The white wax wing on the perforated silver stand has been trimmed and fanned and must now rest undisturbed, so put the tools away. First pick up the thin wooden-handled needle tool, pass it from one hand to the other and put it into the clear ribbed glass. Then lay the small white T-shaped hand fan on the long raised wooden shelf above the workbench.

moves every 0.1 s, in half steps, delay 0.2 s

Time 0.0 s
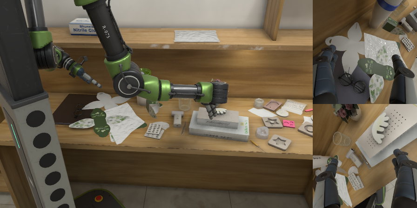C531 R552665528508581558563541434126t500425646i512574647m488574647e477603468 L419665586561576522553481417126t500575645i512426647m488426647e392597509

R497498500 L497500500
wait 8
Rt500501500i500499500m500499500 Lt500499500i500501500m500501500
R503496498496504501500t500509500i500491500m500491500 L503508500500502497500t500491500i500509500m500509500
R511494494491508505500t500512500i500488500m500488500 L508516501499504493500t500488500i500512500m500512500
R523490490485514510500t500511500i500489500m500489500 L517526499500508487500t500489500i500511500m500511500
R533488487480520513500t500510499i500490499m500490499 L524534498500510484500t500489500i500511500m500511500
R540486483474526516500t500511500i500489500m500489500 L533542497502512480500t500489500i500511500m500511500
R543486481472528517500t500511500i500489500m500489500 L541548493503514478500t500489500i500511500m500511500
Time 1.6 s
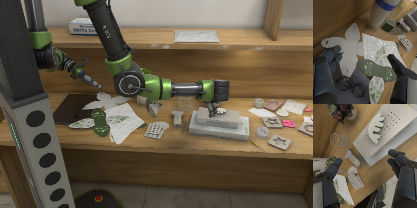C531 R554664526507585552558539428107t500437646i512561647m488561647e478603468 L421668586565573520549479416107t500563646i512438647m488438647e391598511

R544486478472530517500t500512500i500488500m500488500 L551544487504518476500t500489500i500511500m500511500
R545484477474532516500t500511497i500489496m500489496 L557538482506518475500t500489500i500511500m500511500
R547484478474534516500t500511493i500489492m500489492 L564528477508518475500t500489500i500511500m500511500
R547484478474534516500t500512486i500487485m500487485 L567520472510518477500t500489500i500512500m500512500
R548484477476536514500t500512486i500488487m500488487 L571510467511520478500t500489500i500512500m500512500
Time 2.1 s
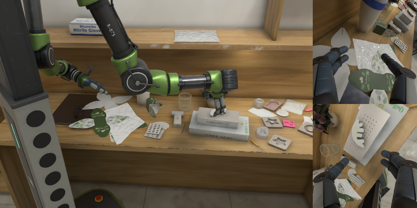C531 R564662521505594533536529411072t500455644i512543645m488543645e483601470 L432677584578561513535474410074t500546646i512455647m488455647e385601519

R548484477477536513500t500511490i500489491m500489491 L573502463514520479500t500488500i500512500m500512500
R548486477479538512500t500511496i500490497m500490497 L573494460517520479500t500488500i500512500m500512500
R548484477480538511500t500510499i500489499m500489499 L572488455518518481500t500487500i500512500m500512500
R550484476479540509500i500495500m500495500 L572484453518518481500t500491498i500507499m500507499
R550484476481540508500t500506497i500496498m500496498 L571478451518518481500t500497500i500503500m500503500
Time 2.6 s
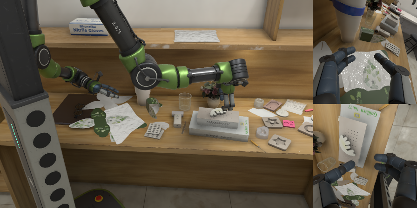C531 R575660516501599516508515402037t500472630i512526631m488526631e491598471 L448678576588547506518479404040t500529646i512472647m488472647e377603524

R550484476483540508500t500503500i500497500m500497500 L571474451518516481500t500492498i500506499m500506499
R550484476485540507500t500504498i500497499m500497499 L569470452516516482500t500484494i500513496m500513496
R551484474487542506500t500511494i500492497m500492497 L571466454516514482500t500496499i500503499m500503499
R551486474488544504500t500501500i500499500m500499500 L569464455516514482500t500505502i500498501m500498501
R553484473490544503500t500506498i500495499m500495499 L570462457516512482500
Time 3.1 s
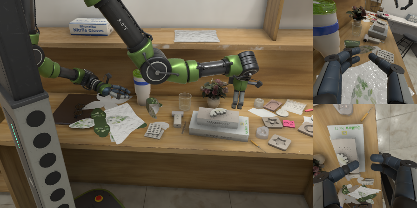C531 R586657510496600503477502403022t500480628i512519630m488519630e499594473 L464673566594534501504491401012t500514642i512484645m488484645e369603529

R552484472490544500500t500496504i500502502m500502502 L570462457516510482500
R552484472490544500500t500503500i500497500m500497500 L572460458516508482500
R552482472493544498500t500497503i500502502m500502502 L571460461516506482500i500499500m500499500
R553482473495544497500i500501501m500501501 L573458467518504483500
R554484472496544495500 L575460469516504485500
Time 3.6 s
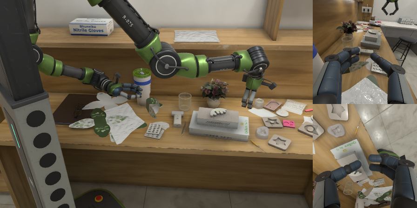C531 R598654504493600497447494415014t500485628i512515629m488515629e507589474 L480666556597522497496503400025t500522646i512480647m488480647e366604537

R554482472498544494500 L573460470515502483500
R553484470501544494500 L572462471513502484500
R552484472503542490500 L561466474513502487500
R546484474503538490500 L552470479510502490500
R537486478503530490500 L538476483507500492500
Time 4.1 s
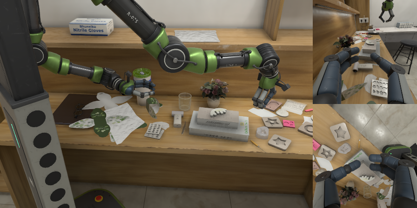C531 R611651498495600498422495438017t500482629i512517630m488517630e514584474 L497657550599511497495515401026t500522646i512479647m488479647e370605544

R524490486502522493500 L526482487505500493500
R514492492 L514490492
R505494496500506497500
hold
hold
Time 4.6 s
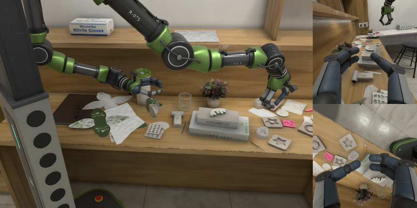C531 R618649494500600500412500453017t500482629i512517630m488517630e517581473 L504653546600506497496520402026t500522646i512479647m488479647e375606546

hold
hold
hold
R493494501 L496496501
L494496502
hold
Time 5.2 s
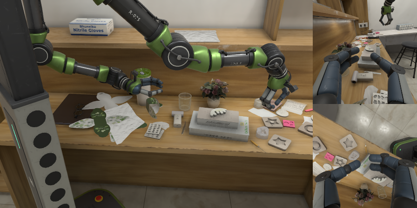C531 R618649494500600500412500453017t500482629i512517630m488517630e517581473 L504653546600506497496520402026t500522646i512479647m488479647e375606546

hold
hold
hold
R497500500
R497502500
R496508501e504506502 L497498500e497510500
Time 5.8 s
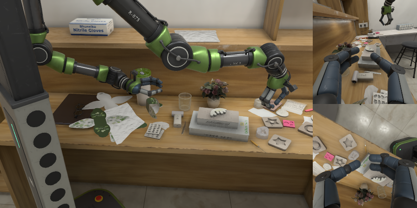C531 R617649494500600500412500453017t500482629i512517630m488517630e516582473 L504653547600506497496520402026t500522646i512479647m488479647e374606546

R496512501e504514502 Le494518499
R496518501e504522502 L497498500e490524497
R497522500e506524501 Le490526497
R497528500e506526501 Le490530497
R497532500e506530501 Le488534497
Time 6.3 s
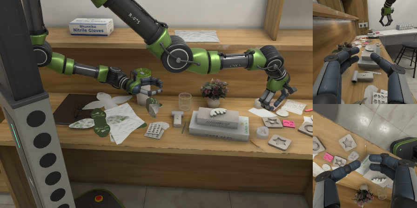C531 R617651494500600500412500453017t500482629i512517630m488517630e516584473 L504653547600506497496520402026t500522646i512479647m488479647e373608546

R497534500e504536502 Le488538497
R497538500e503540500 Le488542497
R496542501e503544500 Le488546497
R496546501e504546502 Le488548497
R496548501e504546502 Le488548497
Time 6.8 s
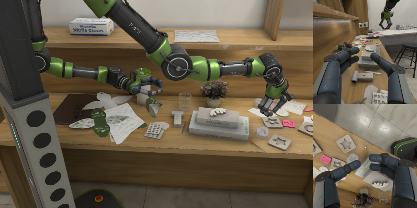C531 R618659494500600500412500453017t500482629i512517630m488517630e517592473 L504653547600507497496520402026t500522646i512479647m488479647e370615545

R497550500e506546501 Le490548497
R497552500e506546501 Le490548497
R497554500e506546501 Le493550498
R497554500e506546501 Le493550498
R497552500e506546501 Le494550499
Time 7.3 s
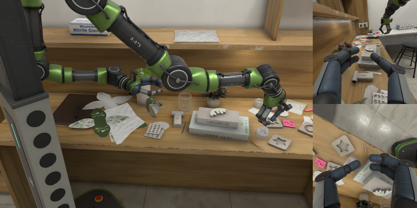C531 R617670494500600500412500453017t500482629i512517630m488517630e517602473 L504653547600507497496520402026t500522646i512479647m488479647e367626544

R497550500e504546502 Le496550498
R497548500e504548502 Le497550500
R496548501e504548502 Le497552500
R496548501e504548502 Le500552500
R496548501e504548502 Le500552500
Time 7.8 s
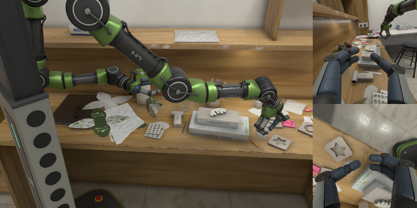C531 R617682494500600500412500453017t500482629i512517630m488517630e517613473 L504653547600507497496520402026t500522646i512479647m488479647e366636544

R497546500e504548502 Le501552502
R497542500e503548500 Le503552500
R497538500e503548500 Le504552502
R497536500e503546500 Le506550501
R497532500e503538500 Le506542501
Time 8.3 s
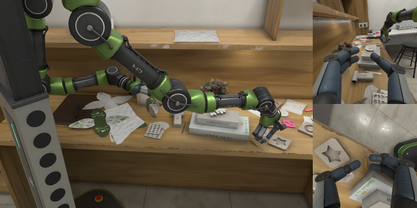C531 R617693494500600500412500453017t500482629i512517630m488517630e517624473 L504653547600507497496520402026t500522646i512479647m488479647e365647544

R497526500e504530502 L497500500e506534501
R497520500e504520502 Le506526501
R497516500e504516502
R496512501e504510502
Re504506502
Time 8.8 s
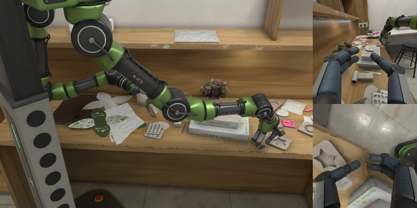C531 R617700494500600500412500453017t500482629i512517630m488517630e516633473 L504653547600507497496520402026t500522646i512479647m488479647e366655544

hold
hold
hold
hold
R498502501t500503499i500498500m500498500
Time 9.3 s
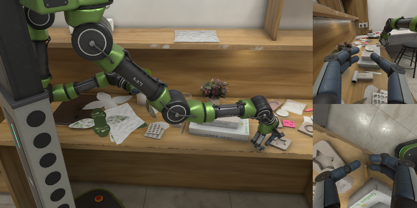C531 R617701494500600500412500453017t500482629i512517630m488517630e516634473 L504653546600506497496520402026t500522646i512479647m488479647e366657544

R498506501t500501500
R498510504t500503498i500498499m500498499
R498512504500502500500t500500501i500499500m500499500
R498512504
R498510504t500499501i500500501m500500501
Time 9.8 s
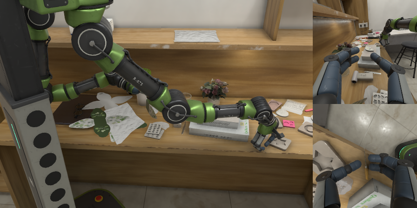C531 R617703495500600500412500453013t500484629i512515630m488515630e517634473 L504653546600506497496520402026t500522646i512479647m488479647e366657544

R497510502
R497510500
R497510500
R497512500
R497512500
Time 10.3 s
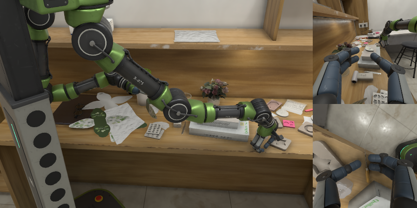C531 R618706495500600500411500454014t500484630i512515631m488515631e518633474 L504653546600506497496520402026t500522646i512479647m488479647e366657544

R497512500
R494514499
R496496498
Rt500498502
R497496500
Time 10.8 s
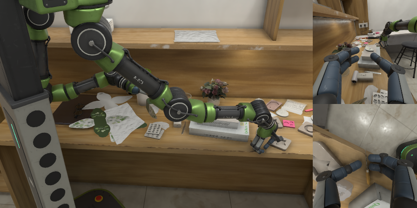C531 R618707495501600500411501454013t500485628i512515631m488515630e518632474 L504653547600506497496520402026t500522646i512479647m488479647e366657544

hold
R496498501
Rt500499502
Rt500505501i500495500m500495500
Rt500505500
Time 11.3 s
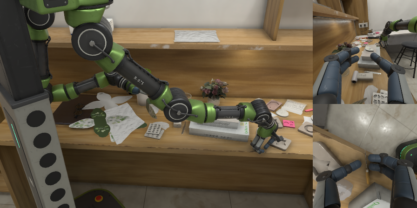C531 R618707495500600500411500454014t500484629i512515631m488515631e518633474 L504653546600506497496520402026t500522646i512479647m488479647e366657544

Rt500506500i500495500m500495500
Rt500506500i500495500m500495500
Rt500505500i500495500m500495500
Rt500505500i500495500m500495500
R496498498t500502499i500498499m500498499
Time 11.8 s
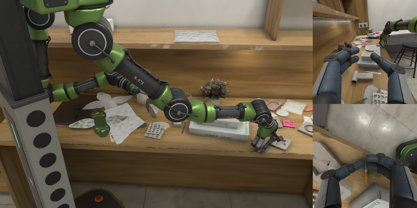C531 R618707495500600500411500454000t500491630i512509631m488509631e518633474 L504653547600506497496520402026t500522646i512479647m488479647e366657544

Rt500503498i500497498m500498498
R497498500t500504498i500496498m500496498
Ri500496498
hold
hold
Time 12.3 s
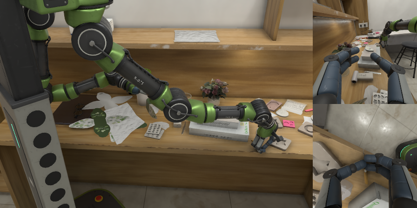C531 R618706495500600500411500454000t500494629i512507631m488507631e518633474 L504653546600506497496520402026t500522646i512479647m488479647e366657544

R497492500t500504498i500495497m500496498
R497486500
R497480500t500505497i500494497m500495497
R497478500i500494496m500494496
R497482500t500506496
hold
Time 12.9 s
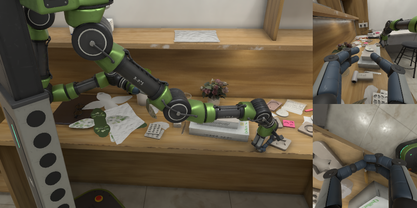C531 R617705495500600500411500454000t500494629i512506631m488506631e517633473 L504653547600506497496520402026t500522646i512479647m488479647e366657544

hold
Rt500507495i500492495m500493495
hold
Rt500508495m500492495
R497488502
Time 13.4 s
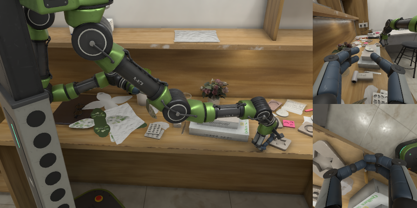C531 R617703495500600500411500454000t500494629i512506631m488506631e517634473 L504653546600506497496520402026t500522646i512479647m488479647e366657544

R497470502t500509494i500491494m500491494
R490448503506500501500
R475430504512502503500
R457428507522504505500
R436440510533506509500
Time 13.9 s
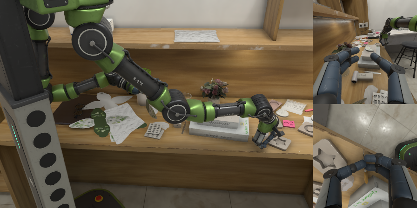C531 R617699495500600501411500454000t500494629i512506631m488506631e516635473 L504653547600506497496520402026t500522646i512479647m488479647e366657544

R425452511540506509500
R419460514544506511500
R416464516546504509500
R414466517546502509500
R413466519546500509500
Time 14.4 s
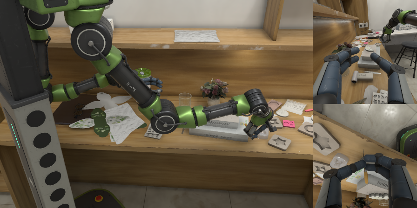C531 R605687498496597524409506458000t500494629i512506631m488506631e505643469 L504653546600506497496520402026t500522646i512479647m488479647e366657544

R414466520547500508500
R415468525548498505500
R414472530548496505500
R415476535547494504500
R415478537547492504500
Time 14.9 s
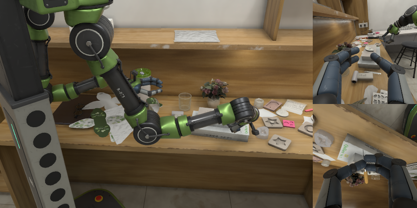C531 R587679503491583555408515463000t500494629i512506631m488506631e490652464 L504653546600506497496520402026t500522646i512479647m488479647e366657544

R417480541547492504500
R418480545548494505500
R419482549546496507500
R417484551546496509500
R419484552546498509500
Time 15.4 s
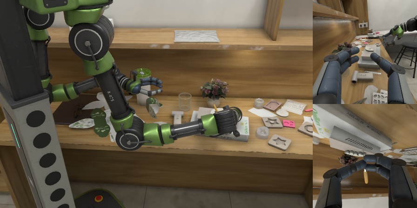C531 R569674512486560579410525465000t500494629i512506631m488506631e475657463 L504653546600506497496520402026t500522646i512479647m488479647e366657544

R418486555546498512500
R421488558545500515500
R419490559543502519500
R419490562542504523500
R419490562538504526500
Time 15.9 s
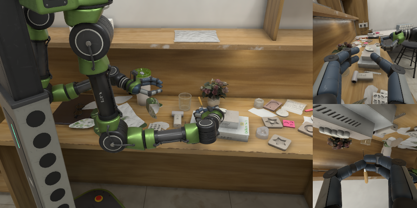C531 R552671524481529594408528473000t500494629i512506631m488506631e460659464 L504653546600506497496520402026t500522646i512479647m488479647e366657544

R419490565535506528500
R419492565532508531500
R423494564529508533500
R428494560525508534500
R439494551519506531500
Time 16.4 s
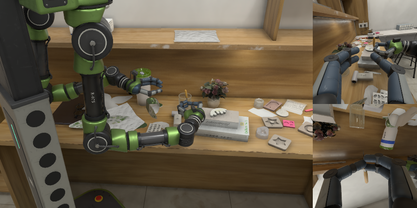C531 R535668538483498598403516483000t500494629i512506631m488506631e444658461 L504653547600506497496520402026t500522646i512479647m488479647e366657544

R452496539514506524500
R469496525508504517500
R483498511
R492498503
hold
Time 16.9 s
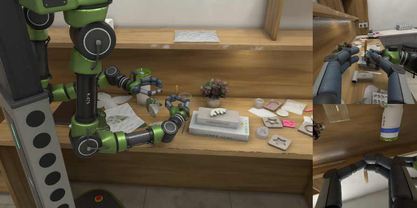C531 R523667548490482598401497489000t500494629i512506631m488506631e436657455 L504653547600506497496520402026t500522646i512479647m488479647e366657544

hold
hold
hold
hold
R499500498
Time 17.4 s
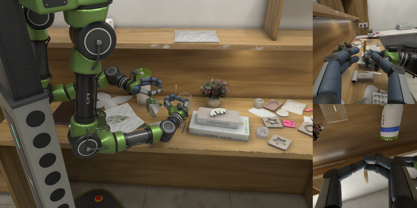C531 R522666549490481598401496489000t500494629i512506631m488506631e436657454 L504653547600506497496520402026t500522646i512479647m488479647e366657544

hold
Rt500509495m500490493
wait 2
L512500498
L529500498
L549500497
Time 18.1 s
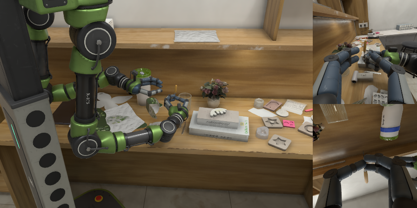C531 R523667549490481598401496489000t500494629i512506631m488506631e436657454 L504653547600506497496520402026t500522646i512479647m488479647e366657544

L559502497
L562502497
L557502498
L547500498
L539500497
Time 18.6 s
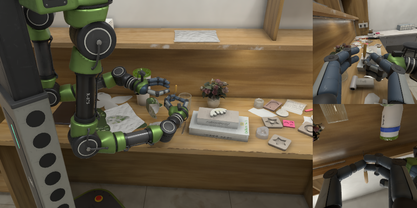C531 R523667549490481598401496489000t500494629i512506631m488506631e436657454 L514653546600506497496520402026t500522646i512479647m488479647e375659547

L524500498
hold
hold
Lt500495500i500504500m500504500
Li500505500m500505500
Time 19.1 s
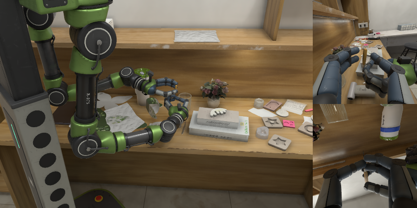C531 R523667549490481598401496489000t500494629i512506631m488506631e436657454 L522654546600506497496520402026t500522646i512479647m488479647e383659548

Lt500495500i500505500m500505500
Lt500495500i500505500m500505500
Lt500495500i500505500m500505500
Lt500495500i500505500m500505500
Lt500495500i500505500m500505500
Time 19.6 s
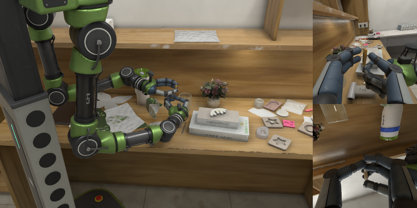C531 R523667549490481598401496489000t500494629i512506631m488506631e436657454 L522654546600506497496520402015t500516646i512484647m488484647e383659548

Lt500497500i500505500m500505500
Lt500498499i500501499m500501499
Lt500495497i500503498m500503498
Lt500492496i500505497m500505497
Lt500490496i500507497m500507497
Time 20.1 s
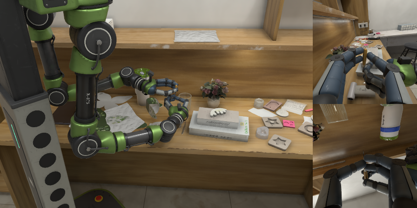C531 R523667549490481598401496489000t500494629i512506631m488506631e436657454 L522654546600506497496520402007t500512646i512489647m488489647e383659548

Lt500491497
hold
Lt500492497
hold
hold
Rt500504498i500495497m500494496
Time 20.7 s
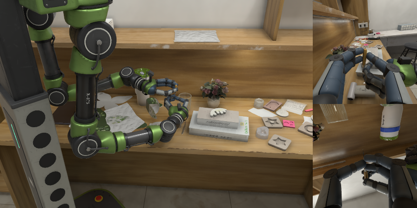C531 R523667549490481598401496489000t500494629i512506631m488506631e436657454 L522654546600506497496520402005t500511645i512489646m488489646e383659548

Rt500499500i500499500m500499500
Rt500498500i500502500m500502500
Rt500497500i500503500m500503500
Rt500496500i500505500m500505500
Rt500491500i500509500m500509500
Rt500488501i500511500m500511500
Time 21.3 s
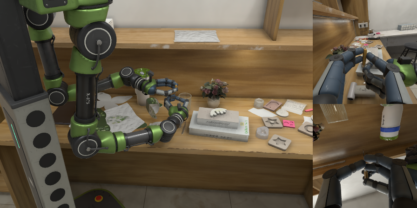C531 R523667549490481598401496489000t500493629i512507631m488507631e436657454 L522654546600506497496520402005t500511645i512489646m488489646e383659548

Ri500508500
Rt500495500
hold
hold
Rm500500499
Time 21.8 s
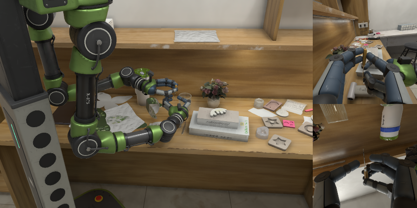C531 R523667549490481598401496489021t500480630i512518631m488519631e436657454 L522654546600506497496520402005t500511645i512489646m488489646e383659548

hold
R499500498
R500500490
R503504475
R508508453500502500500t500491500i500508500m500508500
R518514427500504500500t500485501i500514501m500514501
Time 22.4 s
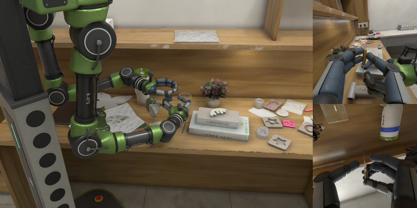C531 R523667548490481598401496489021t500480629i512519631m488519630e435657454 L522654546600506497496520402005t500511645i512489646m488489646e383659548

R529516408502508499500i500513501 L501500504500498503500
R540520396500510497500m500508501 L506500513499492506500
R545520390500514497500 L512502528499486511500
R546522384499516498500 L519504543497476515500
R540520381500518500500 L526508558495470519500
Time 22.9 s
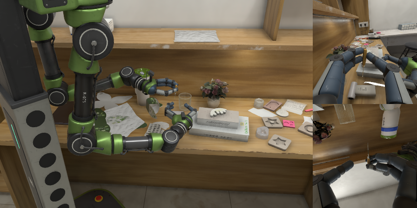C531 R528670533494481598400497493048t500467630i512531632m488532631e432656459 L523654547600508499497520402005t500511645i512489646m488489646e384659549

R534522379500518500500 L531508568495464519500
R532518380502520499500 L535508572495460519500
R533516381500526497500 L536510574494458518500
R544508398502532496500 L538508577491456515500
R557500427501538494500 L538510580490456510500
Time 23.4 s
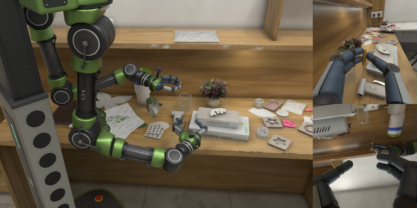C531 R537675507506481598400497506050t500466630i512533632m488533632e435657466 L529656559596521520516518403005t500511645i512489646m488489646e389659550

R566492468502540496500 L538510580489456506500
R569486506502540499500 L537512578491458502500
R561488531502534503500 L532510569492464499500
R547494539501526507500 L525508554493472498500
R528498532501518507500 L516504536495480497500
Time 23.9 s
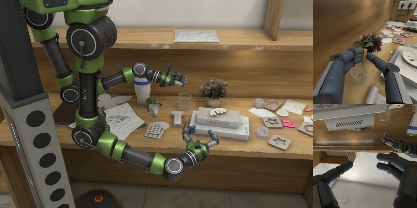C531 R550675494531480593405500532050t500466630i512533632m488533632e437657468 L537659577583530547545513412005t500511645i512489646m488489646e400657551

R512498518
R502498509
hold
hold
hold
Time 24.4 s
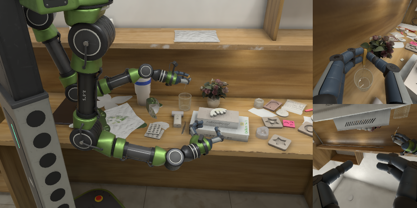C531 R557674499543481588410496543050t500466630i512533632m488533632e435657465 L541660585576531557557510418005t500511645i512489646m488489646e405656552

hold
hold
L499518498
L499540496
L498568494
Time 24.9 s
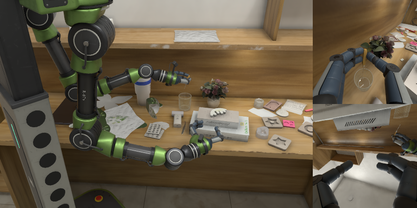C531 R557674500543481588410496543050t500466630i512533632m488533632e435657465 L541660585576531557557510418005t500511645i512489646m488489646e405656552

L498584494
L498584497
L496570498501500502500
L497554500
L497540500
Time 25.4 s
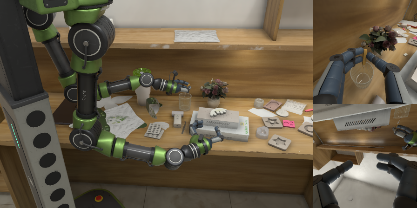C531 R557674499543481588410496543050t500466630i512533632m488533632e435657465 L542674584576531557557510418005t500511645i512489646m488489646e404657552

L497524500
hold
hold
L497500500
hold
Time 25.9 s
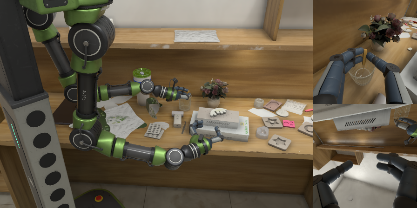C531 R557674499543481588410496543050t500466630i512533632m488533632e435657465 L541682584576531557557511418005t500511645i512489646m488489646e404657552

hold
Lt500496498i500503499m500503499
Lt500499500i500501500m500501500
Lt500502500i500498500m500498500
Lt500503500i500497500m500497500
Lt500504500i500496500m500496500
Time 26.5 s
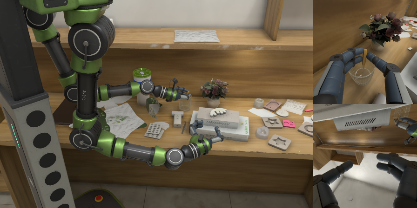C531 R557674499543481588410496543050t500466630i512533632m488533632e435657465 L541683583576531557557511418007t500512646i512488647m488488647e404657552

Lt500506500i500495500m500495500
hold
hold
hold
hold
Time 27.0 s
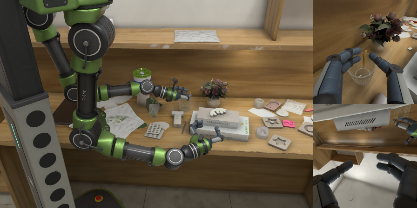C531 R557674499543481588410496543050t500466630i512533632m488533632e435657465 L541682583576531557557511418018t500518646i512483646m488483647e404657552

L494490499
L489472496499502498500
L482452487496502501500t500508500i500492500m500492500
L474434474491500505500t500517500i500483500m500483500
L468442464484496512500
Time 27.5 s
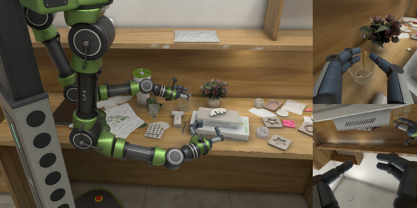C531 R557674499543481588410496543050t500466630i512533632m488533632e435657465 L541680583576531556556510418020t500519646i512482646m488482647e403657552

L470468460475492520500
L475496459470488524500
L481512457467484526500
L482518458467480526500
L482518458467478526500
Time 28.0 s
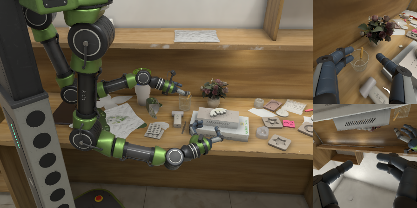C531 R557674499543481588410496543050t500466630i512533632m488533632e435657465 L535673575569549553559504419053t500536646i512466647m488465647e401657550

L480520459469476525500
L481520457470474524500
L482522458472470522500
L482520458473468521500
L483520460475466520500
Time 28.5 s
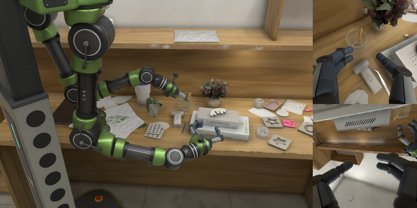C531 R557674499543481588410496543050t500466630i512533632m488533632e435657465 L531678566549572549572499430054t500536646i512465647m488465647e406656549

L483520460475466517500
L483520460477464516500
L483520460477462513500
L484518461480462511500
L485518466482462509500
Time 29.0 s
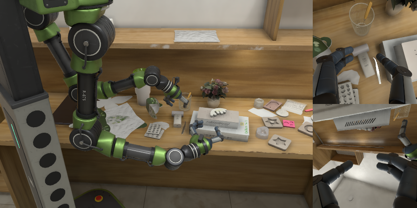C531 R557674499543481588410496543050t500466630i512533632m488533632e435657465 L527683557526586544587499451054t500536646i512465647m488465647e412654547

L486514470485466507500
L490512477488474504500
L492508483493484501500
L494502492497492500500
hold
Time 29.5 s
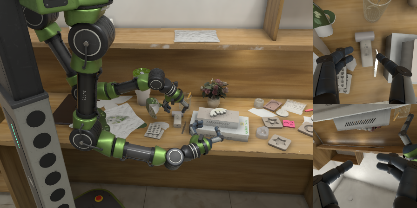C531 R557674499543481588410496543050t500466630i512533632m488533632e435657465 L525687550511592538597500474054t500536646i512465647m488465647e417653544

hold
hold
L502516503
L508536507498502501500
L510554513
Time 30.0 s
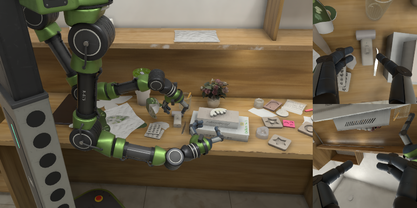C531 R557674499543481588410496543050t500466630i512533632m488533632e435657465 L524688549510592538597499476054t500536646i512465647m488465647e417652544

L509560518
L508556519
L504544517
L500526510
hold
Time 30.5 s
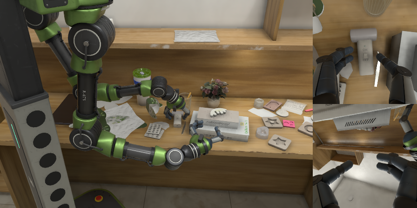C531 R557674500543481588410496543050t500466630i512533632m488533632e435657465 L527699552509592537597500476054t500536646i512465647m488465647e418652545

hold
Lt500496500i500504500m500504500
Lt500495500i500505500m500505500
Lt500495500i500505500m500505500
Lt500495500i500505500m500505500
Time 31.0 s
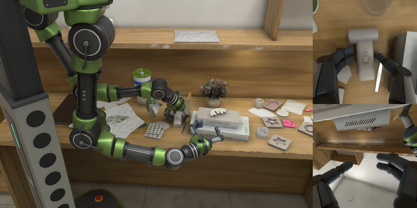C531 R557674499543481588410496543050t500466630i512533632m488533632e435657465 L527701553510592537597500475051t500534646i512467647m488466647e418652545

Lt500495500i500505500m500505500
Lt500494500i500505500m500505500
Lt500498500i500505500m500505500
Lt500500499i500500499m500505500
Lm500505500
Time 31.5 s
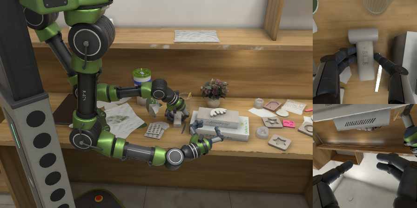C531 R557674499543481588410496543050t500466630i512533632m488533632e435657465 L527701553510592537597500475038t500528646i512472647m488474647e418652545

Lt500497500i500502500m500501500
Lt500489497i500508498m500506498
Lt500481494i500514497m500512496
Lt500477491i500518495m500516494
L498498501t500478492m500517494
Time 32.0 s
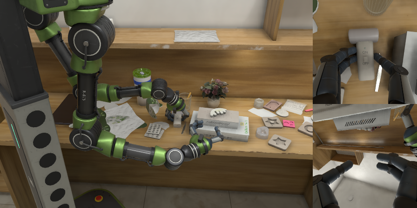C531 R557674499543481588410496543050t500466630i512533632m488533632e435657465 L527701553509592537597500475035t500527645i512473646m488476647e418652545

Lt500480493
hold
hold
R497496500 L497496500
R497486500e502488499 L497488500e502488499
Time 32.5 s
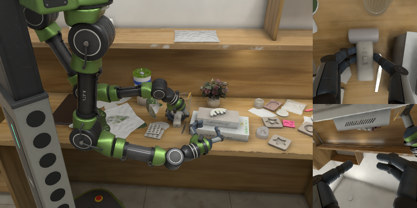C531 R557674499543481588410496543050t500466630i512533632m488533632e435657465 L527701553509592537597500475033t500525644i512474646m488476647e418652545

R497472500e502474499 L497474500e502474499
R497458500e503460500 L497456500e503458500
R497444500e500452500 L497444500e503450500
R497436500e500448500 L497434500e503446500
R497434500e500446500 L497434500e503446500
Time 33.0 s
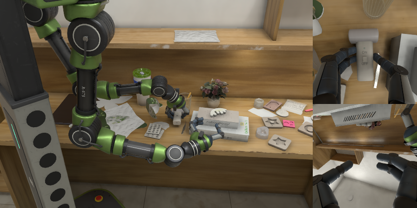C531 R557669499543481588410496543050t500466630i512533632m488533632e435654465 L527697553509592537597500475033t500525644i512474646m488476647e418649545

R497440500e500446500 L498438501e503446500
R497444500e502448499 L498442501e503446500
R497446500e502448499 L498444501e503446500
R497446502e502448499 L497444500e503446500
R496446501e502448499 L497446500e503446500
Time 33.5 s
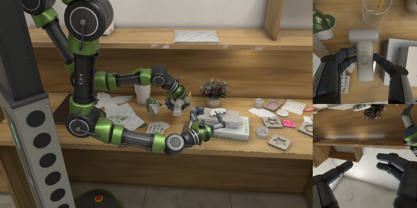C531 R557656499543481588410496543050t500466630i512533632m488533632e434642465 L527684553510592537597500475033t500525644i512474646m488476647e418637545

R496448501e502448499 L497446500e503446500
R497448500e503448500 L497448500e503446500
R497446500e503448500 L497446500e503446500
R497448500e503448500 L497446500e503446500
R497446500e503448500 L497446500e503446500
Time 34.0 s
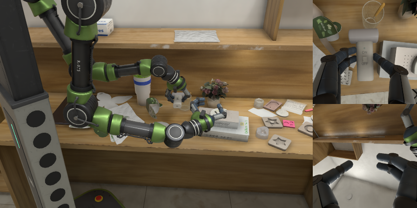C531 R557645499543481588410496543050t500466630i512533632m488533632e434631465 L527672553510592537597500475033t500525644i512474646m488476647e418626545

R497450500e503448500 L497450500e503446500
R497458500e507450499 L497458500t500481494i500518494e503448500
R497474500e504464499 L497472500e503462500
hold
R498494501
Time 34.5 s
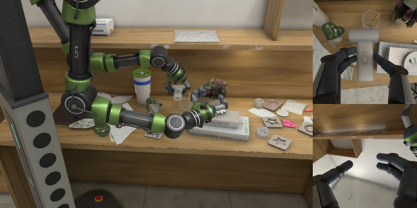C531 R557635499543481588410496543050t500466630i512533632m488533632e435619465 L527662553510592537597500475033t500525644i512474646m488476647e418615545

hold
hold
L496496501
hold
L496494501
L493478501503500500500
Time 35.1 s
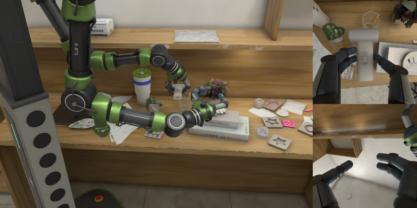C531 R557634500543481588410496543050t500466630i512533632m488533632e435617465 L527661553510592537597500475033t500525644i512474646m488476647e418612545

L490458503504500499500
L483426504507500499500
L477400506507498499500
L471380508507496499500
L469370509507496499500
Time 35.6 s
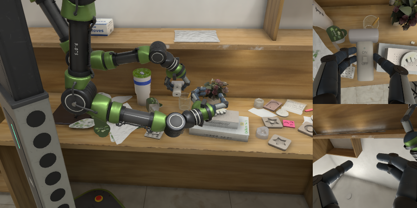C531 R557634500543481588410496543050t500466630i512533632m488533632e435617465 L526656554510591539597500475033t500525644i512474646m488476647e417613545

L468366511507496499500
L469364512507496499500
L468364518504494499500
L466366527503494500500
L463374547501494502500
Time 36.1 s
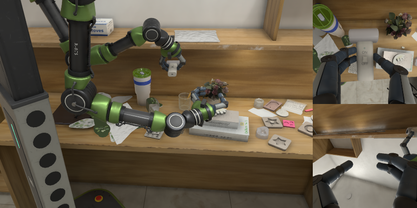C531 R557634499543481588410496543050t500466630i512533632m488533632e435617465 L520629556510589544597500478033t500525644i512474646m488476646e418612544

L463386566500494503500
L463406588498494504500
L464424606498494504500
L465448623498494504500
L467468629497494502500
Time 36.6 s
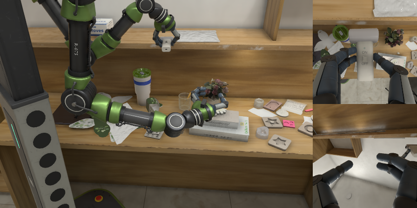C531 R557634499543481588410496543050t500466630i512533632m488533632e435617465 L513603567508589545598501482033t500525644i512474646m488476646e425609547

L469486635496494501500
L469494635496496501500
L472498635496496501500
L472500632496496498500t500482495i500519494m500518494
L475504620496496498500
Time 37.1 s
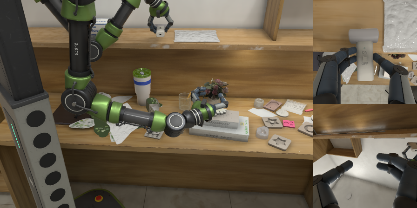C531 R557634500543481588410496543050t500466630i512533632m488533632e435617465 L507597594504591542599502485033t500525644i512474646m488476646e427607559

L477510600498496497500
L481522576
L485536555499498498500
L491544533
L494544518
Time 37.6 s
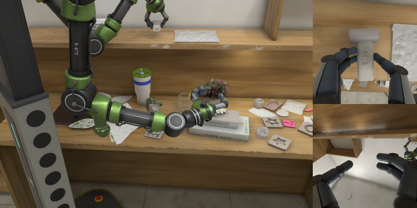C531 R557634500543481588410496543050t500466630i512533632m488533632e435617465 L502599618504592540599501488033t500526645i512475646m488477646e426606570

L495530507
hold
hold
hold
hold
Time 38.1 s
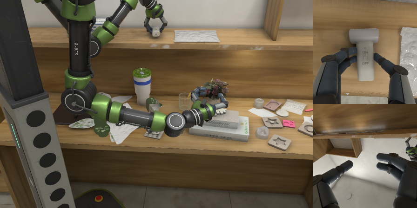C531 R557634500543481588410496543050t500466630i512533632m488533632e435617465 L501607623504592539599501488033t500526645i512475646m488477646e422608570

hold
hold
L496498498
hold
hold
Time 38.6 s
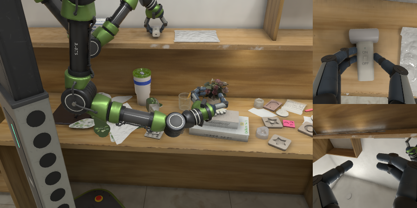C531 R557634500543481588410496543050t500466630i512533632m488533632e435617465 L501607623504592539599501488033t500526645i512475646m488477646e422608570

L499500498
L499504498
L497508500
L496510498
L496510498
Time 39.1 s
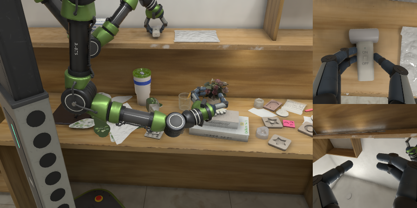C531 R557634500543481588410496543050t500466630i512533632m488533632e435617465 L501608623504592539599501488033t500526645i512475646m488477646e421608570

L497510500
L497510500
L497512500
L497512500
L497498500
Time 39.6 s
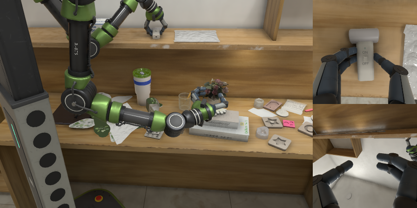C531 R557634500543481588410496543050t500466630i512533632m488533632e435617465 L501610623504592539599501488033t500526645i512475646m488477646e420609569

hold
hold
hold
hold
hold
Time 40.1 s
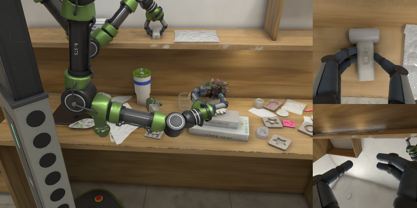C531 R557634500543481588410496543050t500466630i512533632m488533632e435617465 L501610623504592539599501488033t500527645i512475646m488477646e420609569

Lt500488497i500511497m500510497
Lt500498500i500502500m500502500
Lt500501500i500499500m500499500
Lt500502500i500497500m500498500
Lt500503500i500497500m500497500
Lt500506500i500494500m500491500
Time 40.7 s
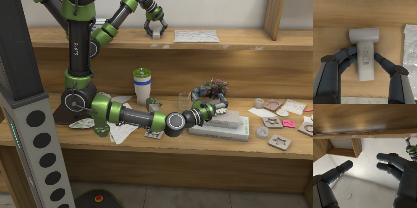C531 R557634499543481588410496543050t500466630i512533632m488533632e435617465 L501610623504592539599501488037t500529646i512474646m488476647e420609569

Lt500511500i500490500m500487500
Lt500508500m500488500
Lm500490500
Lm500496500
Lm500499500
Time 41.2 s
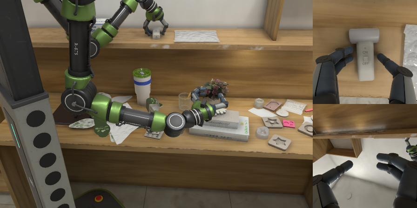C531 R557634500543481588410496543050t500466630i512533632m488533632e435617465 L501610623504592539599501488058t500538646i512464646m488464647e420609569

Lm500501500
L496492498
L495480491
L495460481502500499500
L494438467
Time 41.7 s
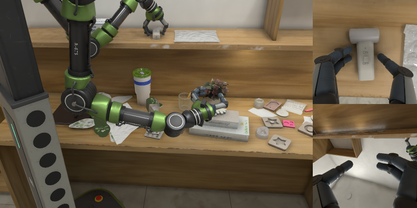C531 R557634500543481588410496543050t500466630i512533632m488533632e435617465 L501610622504592539599501488060t500539646i512463646m488461647e420609569

L492424455504498499500
L490418446506496498500
L492424445506496498500
L492440455
L493458469503498498500
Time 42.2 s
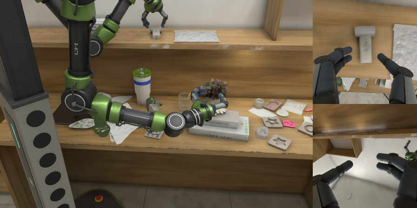C531 R557634500543481588410496543050t500466630i512533632m488533632e435617465 L500596614505591542599500490060t500539646i512463646m488462647e425607568

L495476484502498499500
hold
hold
hold
hold
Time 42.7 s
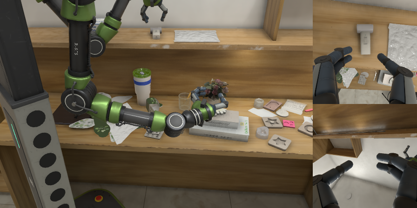C531 R557634500543481588410496543050t500466630i512533632m488533632e435617465 L500589609505590544600499491060t500539646i512463646m488462647e429605566

hold
hold
hold
hold
hold
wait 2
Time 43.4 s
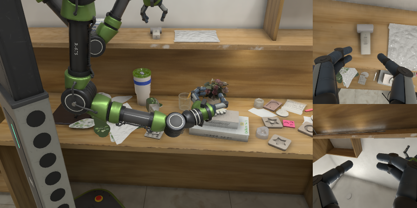C531 R557634500543481588410496543050t500466630i512533632m488533632e435617465 L500589609505590543600499491060t500539646i512463646m488462647e429605566

hold
hold
hold
hold
hold
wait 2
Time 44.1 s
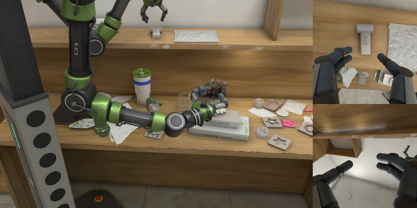C531 R557634500543481588410496543050t500466630i512533632m488533632e435617465 L500589609505590543600499491060t500539646i512463646m488462647e429605566

hold
hold
hold
hold
hold
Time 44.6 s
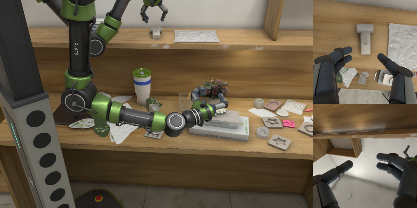C531 R557634500543481588410496543050t500466630i512533632m488533632e435617465 L500589609505590543600499491060t500539646i512463646m488462647e429605566

done
